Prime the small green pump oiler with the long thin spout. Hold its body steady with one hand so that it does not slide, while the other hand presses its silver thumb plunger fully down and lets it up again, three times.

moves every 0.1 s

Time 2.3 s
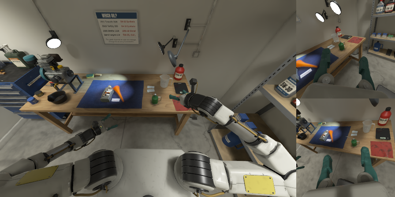C549 R540602347465550579591499541072e612600254 L442650332573510568559541430072e394590242

hold
R500501500 L500501500
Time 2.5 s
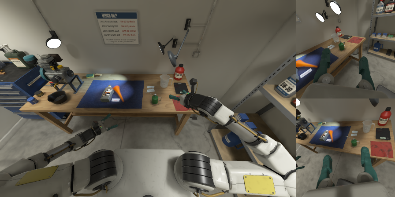C549 R540602347465550579591499541072e612600254 L442650332573510568559541430072e394590242

R500504500e500505500 L500504500e500505500
R500509499e500511500 L500509500e500510500
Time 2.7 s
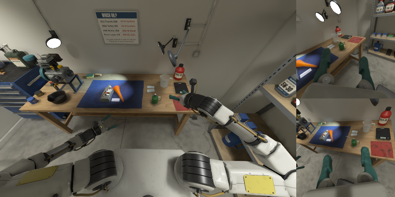C549 R540602347465550579591499541072e612599254 L442650332573510568559541430072e394589242

R500514499e500516500 L501514499e501515500
R501518500e500519500 L501518499e500519500
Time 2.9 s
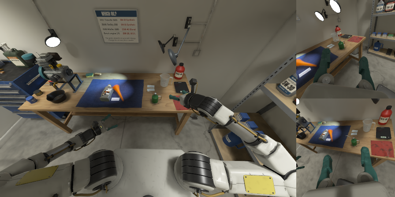C549 R540602347465550579591499541072e612599254 L442650332573510568559541430072e394589242

R501523500e500521499 L500523500e499523501
R500526500e500522498 L500526500e498525502
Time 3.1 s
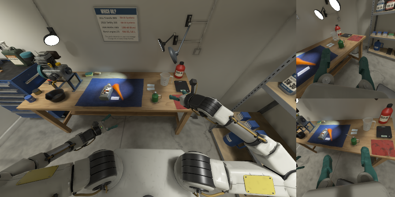C549 R540603347465550579591499541072e612599254 L442651332573510568559541430072e394589242

R500526500e500523499 L500525500e499525501
R500522500e500523500 L500522500e500523500
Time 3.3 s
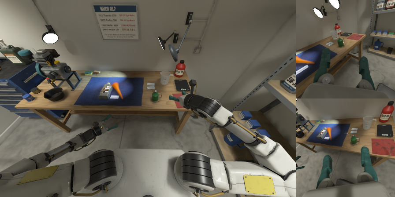C549 R540603347465550579591499541072e612599254 L442651332573510568559541430072e394590242

R500522499e500523500 L500522500e500522500
R500522499e500523500 L501522499e500522500
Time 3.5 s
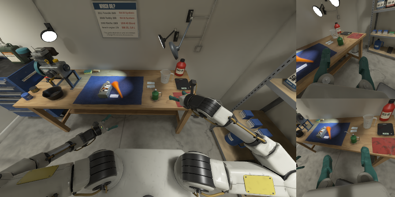C549 R540603347465550579591499541072e612599254 L442652332573510568559541430072e394590242

R501521500e500522500 L500521499e500522499
R501519500e500521500 L500520500e500520499
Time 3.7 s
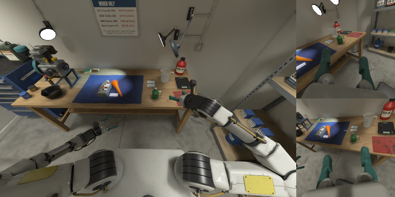C549 R540604347465550579591499541072e612599254 L442652332573510568559541430072e394590242

R500521500e500521500 L500521500e500521500
R500522500e500521500 L500521500e500521500
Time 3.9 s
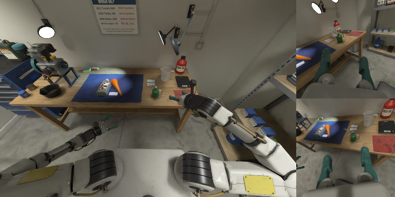C549 R540603347465550579591499541072e612599254 L442652332573510568559541430072e394590242

R500521500e500521500 L500520500e500521500
R500520499e500521500 L501520500e500521500
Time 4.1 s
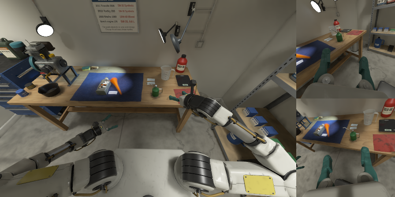C549 R540604347465550579591499541072e612599254 L442651332573510568559541430072e394590242

R500519499e500521500 L501520499e500520500
R500519500e500520500 L500520499e500520500
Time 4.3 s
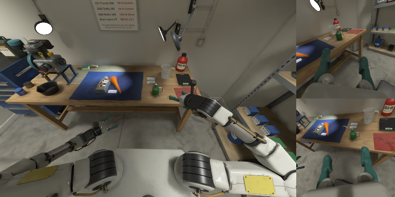C549 R540603347465550579591499541072e612599254 L442652332573510568559541430072e394590242

R500520500e500521500 L500520500e500520500
R500522500e500522500 L500521500e500522500
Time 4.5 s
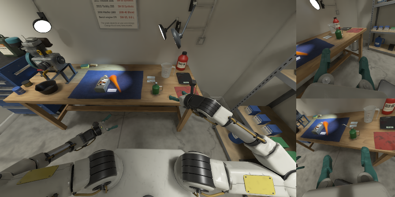C549 R540603347465550579591499541072e612599254 L442651332573510568559541430072e394590242

R501520500e500522500 L500520500e500521499
R501520500e500521500 L500520500e500521500
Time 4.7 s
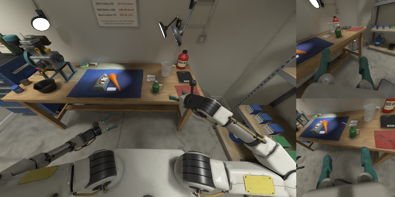C549 R540603347465550579591499541072e612599254 L442651332573510568559541430072e394590242

R500520499e500521500 L500520500e500521500
R500520499e500520500 L500520499e500520500
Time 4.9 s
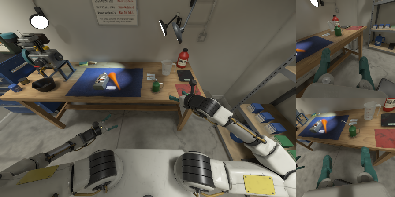C549 R540603347465550579591499541072e612599254 L442651332573510568559541430072e394590242

R500519500e500519500 L500519499e500519500
R500517500e500518500 L501517500e501518500
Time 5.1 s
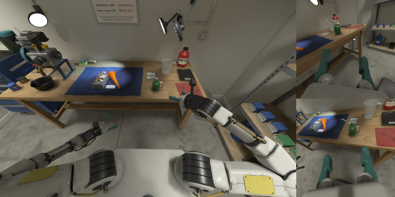C549 R540603347465550579591499541072e612599254 L442652332573510568559541430072e394590242

R500514500e500519502 L501514500e503516499
R501509500e500514502 L500509500e502510498
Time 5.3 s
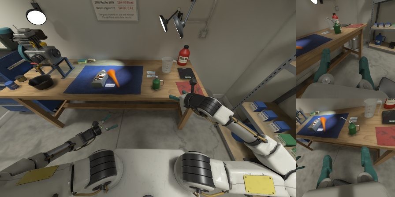C549 R540601347465550579591499541072e612599254 L442650332573510568559541430072e394589242

hold
R500501499
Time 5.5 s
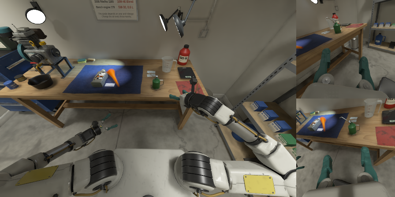C549 R540601347465550579591499541072e612600254 L442649332573510568559541430072e395590242

hold
hold
hold
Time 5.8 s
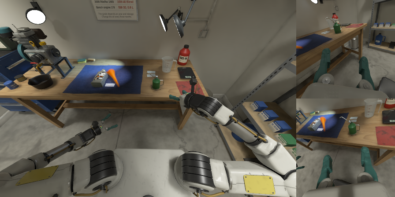C549 R540602347465550579591499541072e612600254 L442650332573510568559541430072e394590242

R499502509500500500460 L508499508498499500500
R497504519499500500460 L516499519497497499500
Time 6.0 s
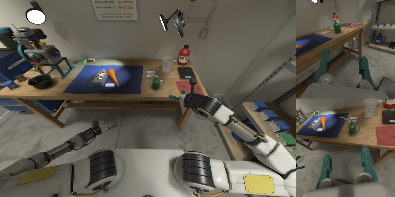C549 R540602349465550579591499541072e612599256 L443650334573510568559540430072e394590243

R496506529499499500460 L524498531495496499500
R495507537499499499500 L531497539493495499500
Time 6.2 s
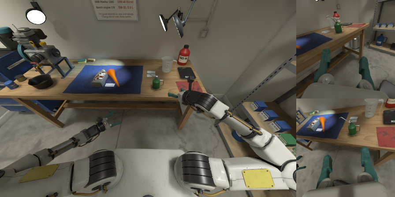C549 R539603354464551579591499542068e612597261 L448649340571512569562537431072e392594246

R494508541499499499460 L535497542492494499500
R493508541499499499460 L534497541492493499500
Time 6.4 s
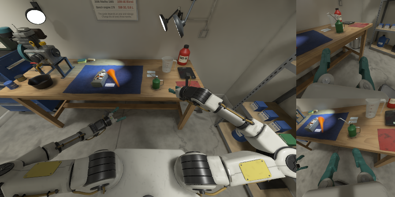C549 R537605363464552578591499543032e610594269 L455649349568515571564533431072e389601252

R493508540499499500468 L534496542492493499500
R494507540499499500500 L534496541492494499500
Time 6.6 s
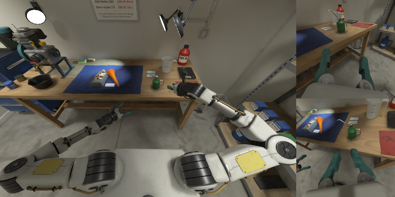C549 R536607372463553577590499543013e609593277 L463648358565519573568528432072e388613258

R494508540499500499500 L534497541492494499500
R493508540499500499500 L534497541492493499500
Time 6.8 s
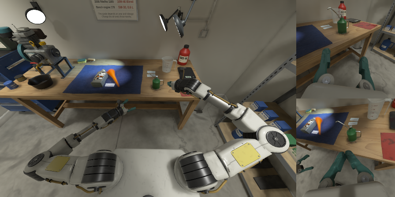C549 R534609380463554576590500544000e606592284 L470648367563523574570524433072e391630266

R493508540499499499500 L533498541492493499500
R493508540499499500500 L534498542493493499500
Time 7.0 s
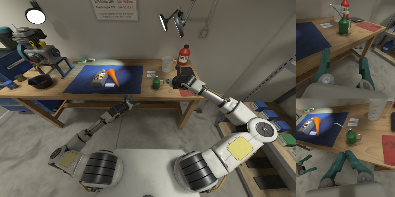C549 R532611389463555575589499545000e602593291 L477647376560527576574519435072e397641277

R493509539499499500500 L534498542493493499500
R493509539499499499500 L533499541493493499500
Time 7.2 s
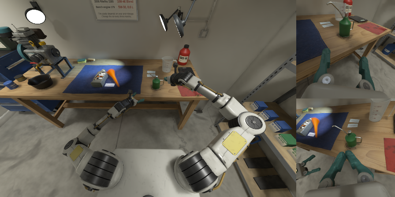C549 R531613398462556573589500546000e598594298 L484647386557531577576515437072e404645288

R492509539499499499500 L534499542493493499500
R491510539499500499500 L534499542493493498500
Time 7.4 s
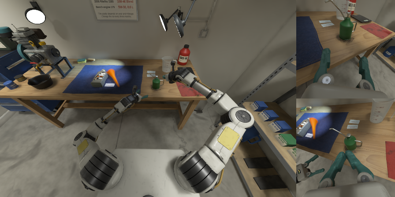C549 R529615406462558572589500547000e593595305 L491647395553535577579511440072e411645299

R491511539499500500500 L533500542493493498500
R491511537499499500500 L532502541493493499500
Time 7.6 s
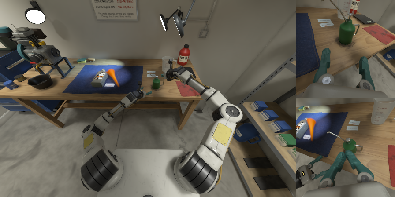C549 R527618415462559571588500547000e587597311 L498648404550538577582507443072e419643308

R491512533 L529502537493494499500
R491512528500500499500 L525503532494495499500
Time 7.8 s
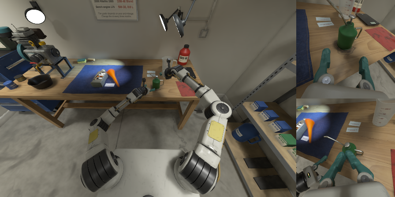C549 R525620422461560570588501548000e581600316 L505649412547543577584503447072e427639315

R493510520500500499500 L518504524496496499500
R494507512 L511504516498497499500
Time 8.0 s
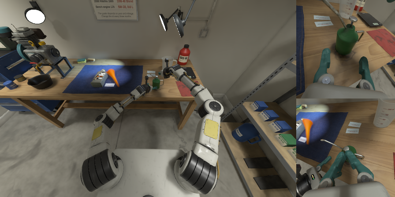C549 R523623427462560570588500548000e576602319 L509650418546545577586500449072e434636319

R497504505500500500500 L505501508
L502500502500499500500
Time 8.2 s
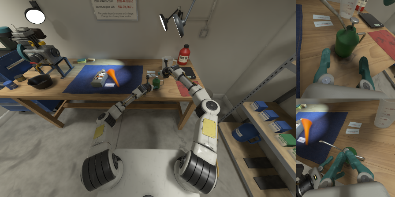C549 R523624428462560570588500548000e574603320 L510650420545545577586500450072e436635321

R500499499 L500499499
hold
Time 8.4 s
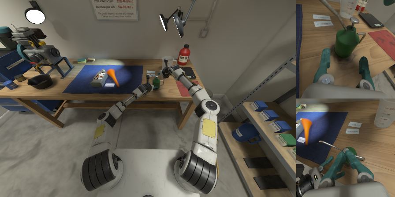C549 R523624429462560570588500548000e573603320 L511650420544546577587500450072e437635321

hold
hold
R499498498
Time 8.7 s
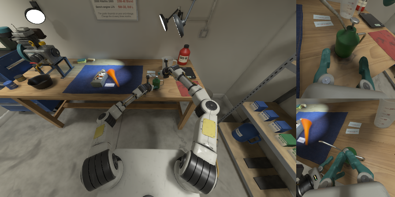C549 R523624429462560570588500548000e573603320 L511650420544545577587500450072e437635321

R499497498
hold
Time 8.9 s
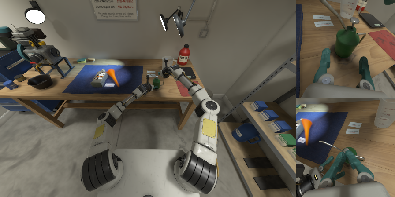C549 R523624428462560570588500548000e574602320 L511650420544545577587500450072e437635321

hold
hold
R496503504 L504503505e510501503
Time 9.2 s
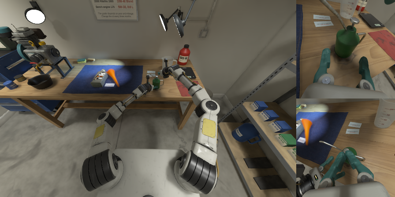C549 R523624428462560570588500548000e573602320 L511650420544545577587500450072e437635321

R493507509 L508507513e519499506
R491510512 L511511518
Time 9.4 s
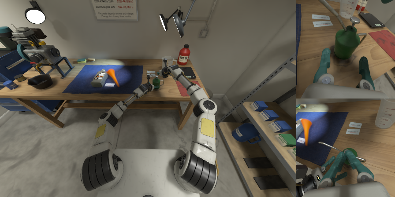C549 R521625431462560570588500548000e570603322 L512652423544546577587500450072e440635322

R492512511 L511511519
R494511508 L510509516
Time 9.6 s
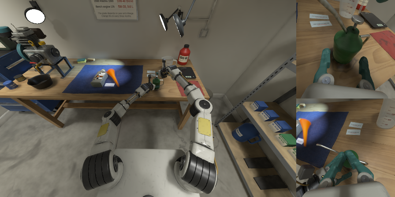C549 R519628433461560570588500548000e566605323 L515654428545546577587500450072e446633323

R495509505 L508506512
R497507502 L505503508
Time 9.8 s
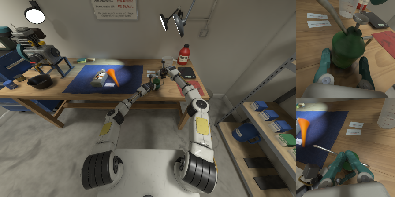C549 R518630435461560570588500548000e564606324 L517656431545546577587500450072e450632324

R498504501 L503502505
R500501500
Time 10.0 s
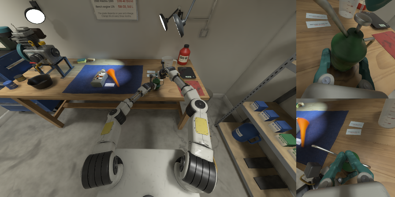C549 R518631435462560570588500548000e563607324 L517657432544546577587500450072e453631325

hold
hold
L500499498500500500489
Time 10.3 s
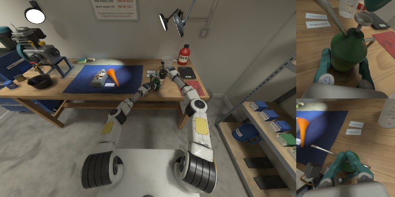C549 R518631436462560570588500548000e563607325 L518657432544545577587500450072e453631325

R499499498
hold
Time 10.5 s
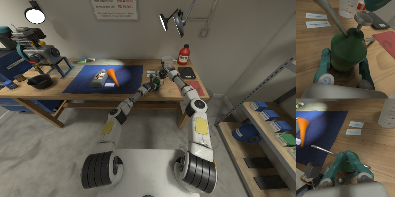C549 R518631436462560570588500548000e563607325 L518657432544546577587500450071e453631325

hold
hold
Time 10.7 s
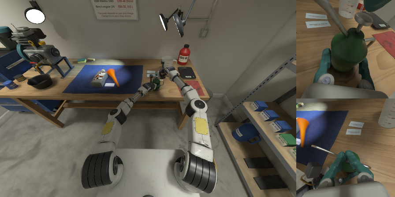C549 R518632436462560570588500548000e563607325 L518657432544546577587500450070e453631325

hold
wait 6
R500505498
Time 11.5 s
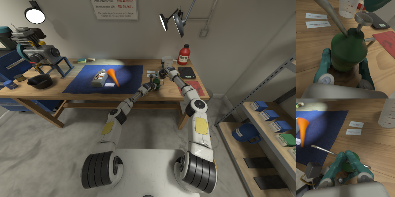C549 R518632436462560570588500548000e563607325 L518657432544546577587500450070e453631325

R500511498
R500514498
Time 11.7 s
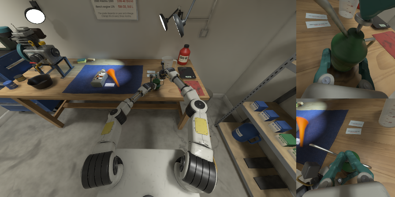C549 R518634436462560570588500548000e563608325 L518657432544546577587500450070e453631325

R500516498 L501499499
R500517498
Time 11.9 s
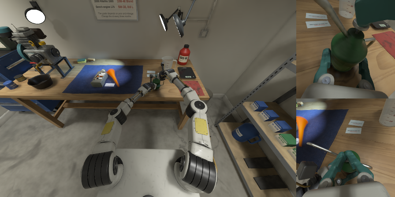C549 R518636436462559571588500548000e564609325 L518657433544546577587500450070e454631326

R500516499 L501499500
hold
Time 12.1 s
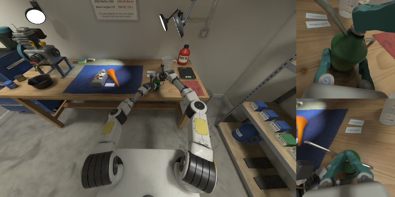C549 R518637436461559571588500548000e564610325 L518657433544546577587500450070e454630326

R500511499
hold
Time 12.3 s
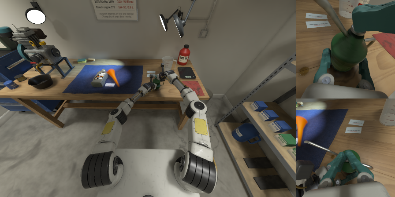C549 R518637436461559571588500548000e564610326 L518657433544546577587500450070e455630326

hold
R500503499
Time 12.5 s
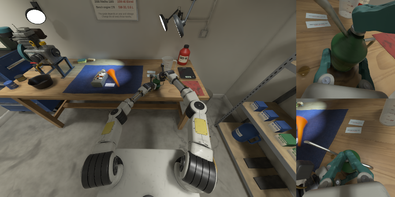C549 R518637436461559571588500548000e564610326 L518657433544546577587500450070e455630326

R500495499 L500499499
R500488499
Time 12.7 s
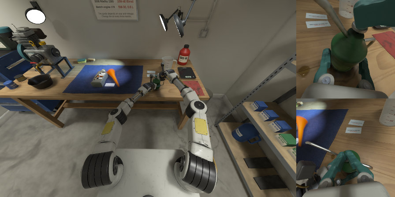C549 R518635436462560570588500548000e563609325 L518657433544546577587500450070e454630326

R500487499 L500499498
R500491499
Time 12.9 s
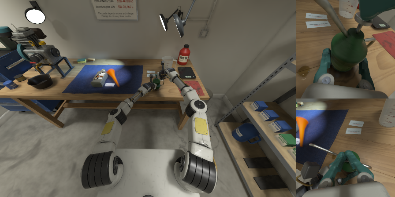C549 R518633436462560570588500548000e563608325 L518657432544546577587500450070e454631325

hold
R500505498
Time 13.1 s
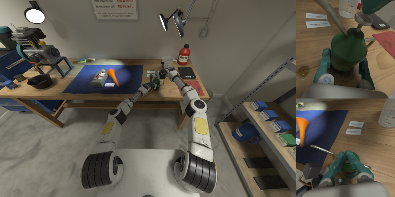C549 R518632436462560570588500548000e563607325 L518657432544546577587500450070e453631325

R500515498 L500499499
R500519498 L500499500
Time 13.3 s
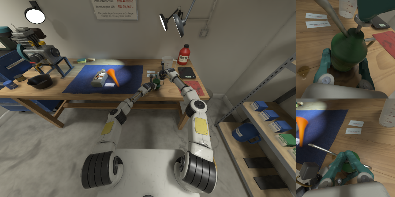C549 R518634436462560570588500548000e563608325 L518657432544546577587500450070e453631325

R500521498
R500517499
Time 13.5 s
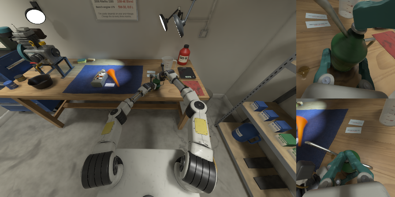C549 R518637436461559571588500548000e564610325 L518657433544546577587500450070e454630326

hold
R500504499
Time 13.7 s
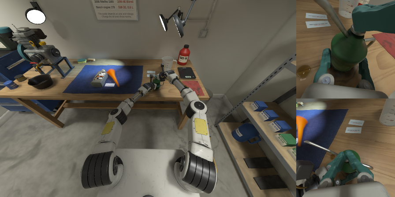C549 R518637436461559571588500548000e564610326 L518657433544546577587500450070e454630326

R500495499 L500499499
R500488499
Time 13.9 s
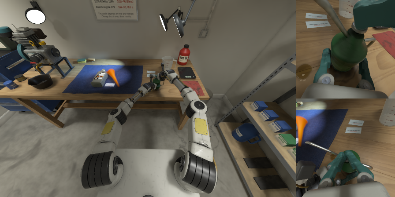C549 R518636436461560570588500548000e563609325 L518657433544546577587500450070e454631326

R500486499 L500499498
R500490499
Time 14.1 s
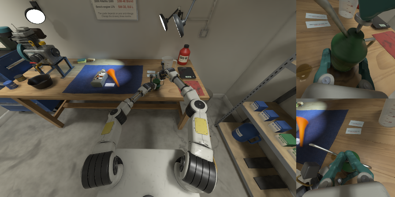C549 R518633436462560570588500548000e563608325 L518657432544546577587500450070e454631325

R499495498
R499506498 L500499499
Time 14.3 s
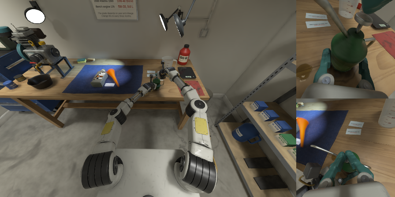C549 R518632435462560570588500548000e563607324 L518657432544546577587500450070e453631325

R500515498
R500519499 L500499500
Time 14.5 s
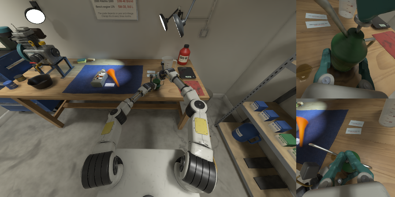C549 R518634436461560570588500548000e563608325 L518657432544546577587500450070e454630325

R500521498
R500517498
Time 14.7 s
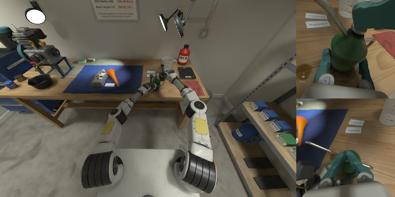C549 R518637436461559571588500548000e564610325 L518657433544546577587500450070e454630326

R500511499
R500504499
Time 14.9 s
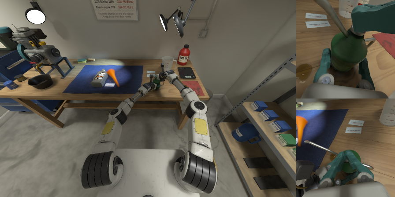C549 R518637436461559571588500548000e564610325 L518657433544546577587500450070e454630326

R500495499 L500499499
R500488499 L499499498
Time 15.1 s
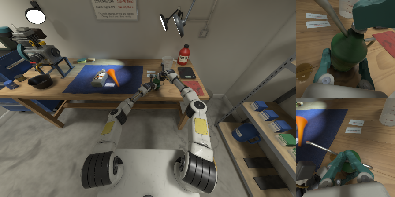C549 R518636436461560570588500548000e563609325 L518657433544546577587500450070e454630326

R500486499
R500489499
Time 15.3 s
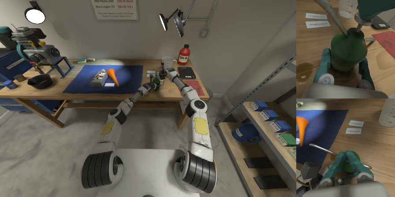C549 R518633436462560570588500548000e563607325 L518657432544546577587500450070e453631325

R499491498
hold
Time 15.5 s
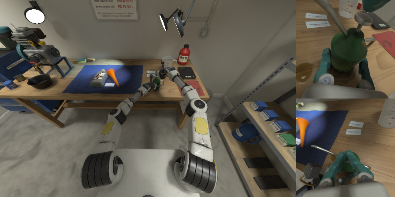C549 R518631436462560570588500548000e563607325 L518657432544546577587500450070e453631325

R500497498 L500499498
hold
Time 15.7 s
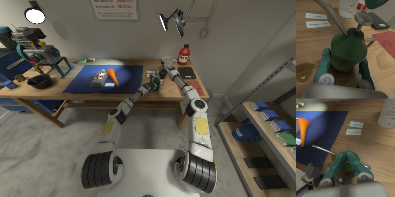C549 R518631436462560570588500548000e563606324 L518657432544546577587500450070e453631325

hold
R501494496 L500499498500500500510
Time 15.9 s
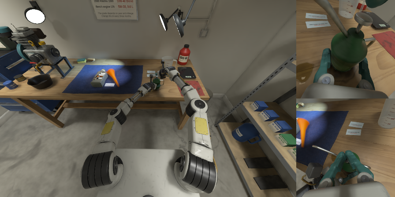C549 R518631436462560570588500548000e563606324 L518657432544546577587500450070e453631325

R502488493
R505482489
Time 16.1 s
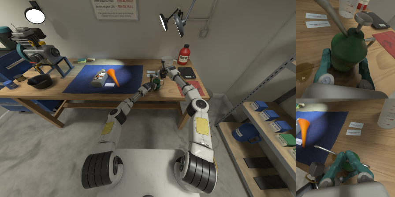C549 R519629434462560570588500548000e565605324 L518657432544546577587500450070e453631325

R507479486
R508478484
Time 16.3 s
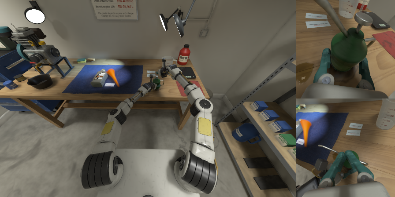C549 R520624432462560570588500548000e568603322 L518657432544546577587500450072e453631325

R508479482500500500540 L499499497
R509480481500500500540 L496496493
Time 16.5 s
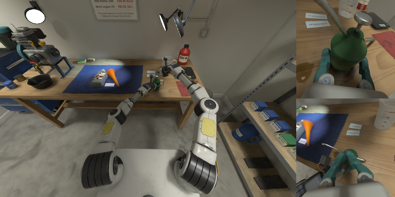C549 R522620428462560570588500548000e573600320 L518657432544546577587500450072e453631325

R509480481500500500540e518494489 L492492486
R509481480500500500540 L486486476
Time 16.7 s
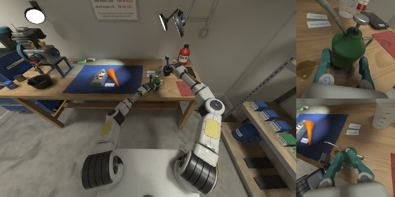C549 R524616424462560570588500548021e577598318 L516656429544546577587500450072e449632324

R509482480500500500540 L481481468
R509483482500499500531 L479478463e461513485
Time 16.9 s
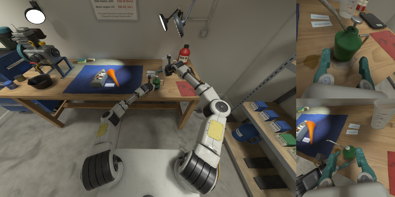C549 R526613420462560571588500547055e581597315 L512652423544545577587500450072e440634322

R508485484 L479479464e466512484
R506489488 L483483471
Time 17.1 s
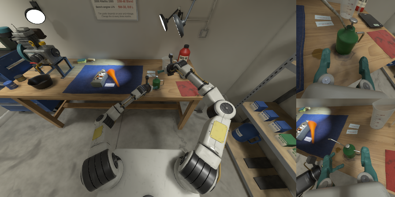C549 R528609417462560570588500548072e584595313 L508647415544545578587500451072e432637318

R504493492 L488488479
R501496496 L494494488
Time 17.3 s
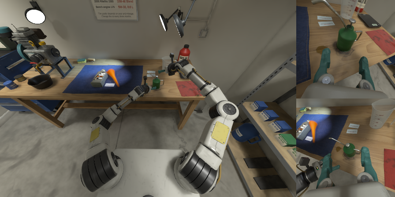C549 R529608416462560570588500548072e585595312 L505645411544545578587500450072e428638316

R500498498
L500499499
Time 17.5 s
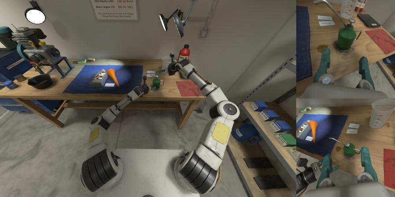C549 R529608415462560570588500548072e585595311 L505644410544545577587500450072e427638316

hold
hold
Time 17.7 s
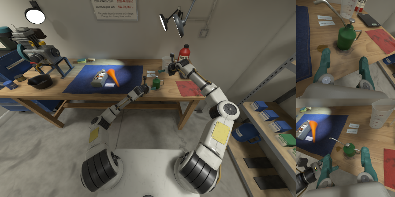C549 R529608415462560570588500548072e585595311 L505644410544546577587500450072e427638316

hold
hold
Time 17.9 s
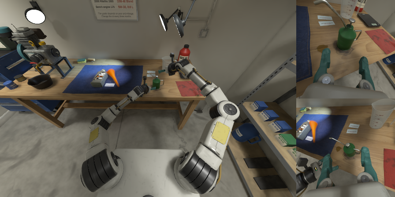C549 R529608415462560570588500548072e585595311 L505644410544546577587500450072e427638316

L499499500
hold
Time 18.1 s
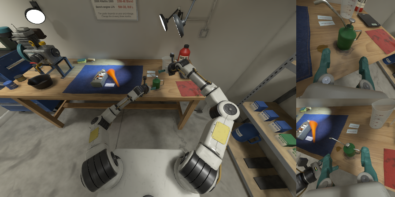C549 R529608415462560570588500548072e585595311 L505644410544546577587500450072e427638316

hold
hold
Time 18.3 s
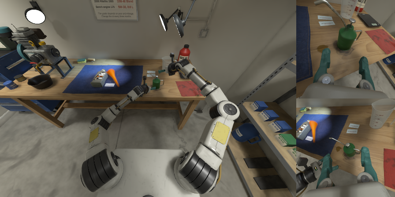C549 R529608415462560570588500548072e585595311 L505644410544546577587500450072e427638316

hold
hold
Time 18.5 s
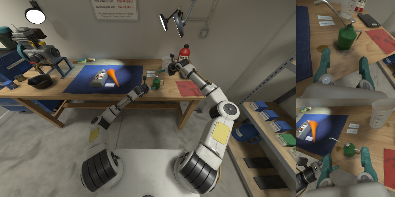C549 R529608415462560570588500548072e585595311 L505644410544546577587500450072e427638316

hold
L500499499
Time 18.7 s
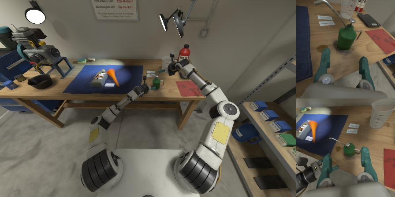C549 R529608415462560570588500548072e585595311 L505644410544546577587500450072e427638316

hold
hold
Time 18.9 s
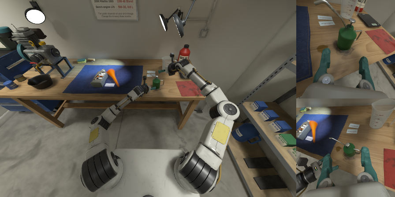C549 R529608415462560570588500548072e585595311 L505644410544546577587500450072e427638316

hold
hold
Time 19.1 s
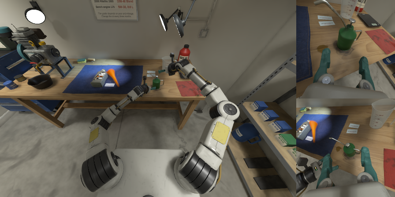C549 R529608415462560570588500548072e585595311 L505644410544546577587500450072e427638316

hold
hold
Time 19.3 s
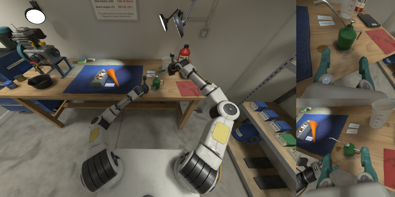C549 R529608415462560570588500548072e585595311 L505644410544546577587500450072e427638316

hold
hold
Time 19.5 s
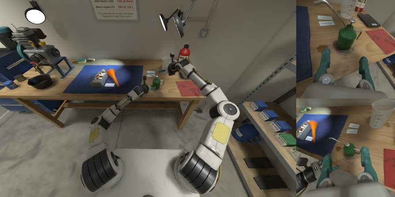C549 R529608415462560570588500548072e585595311 L505644410544546577587500450072e427638316

done
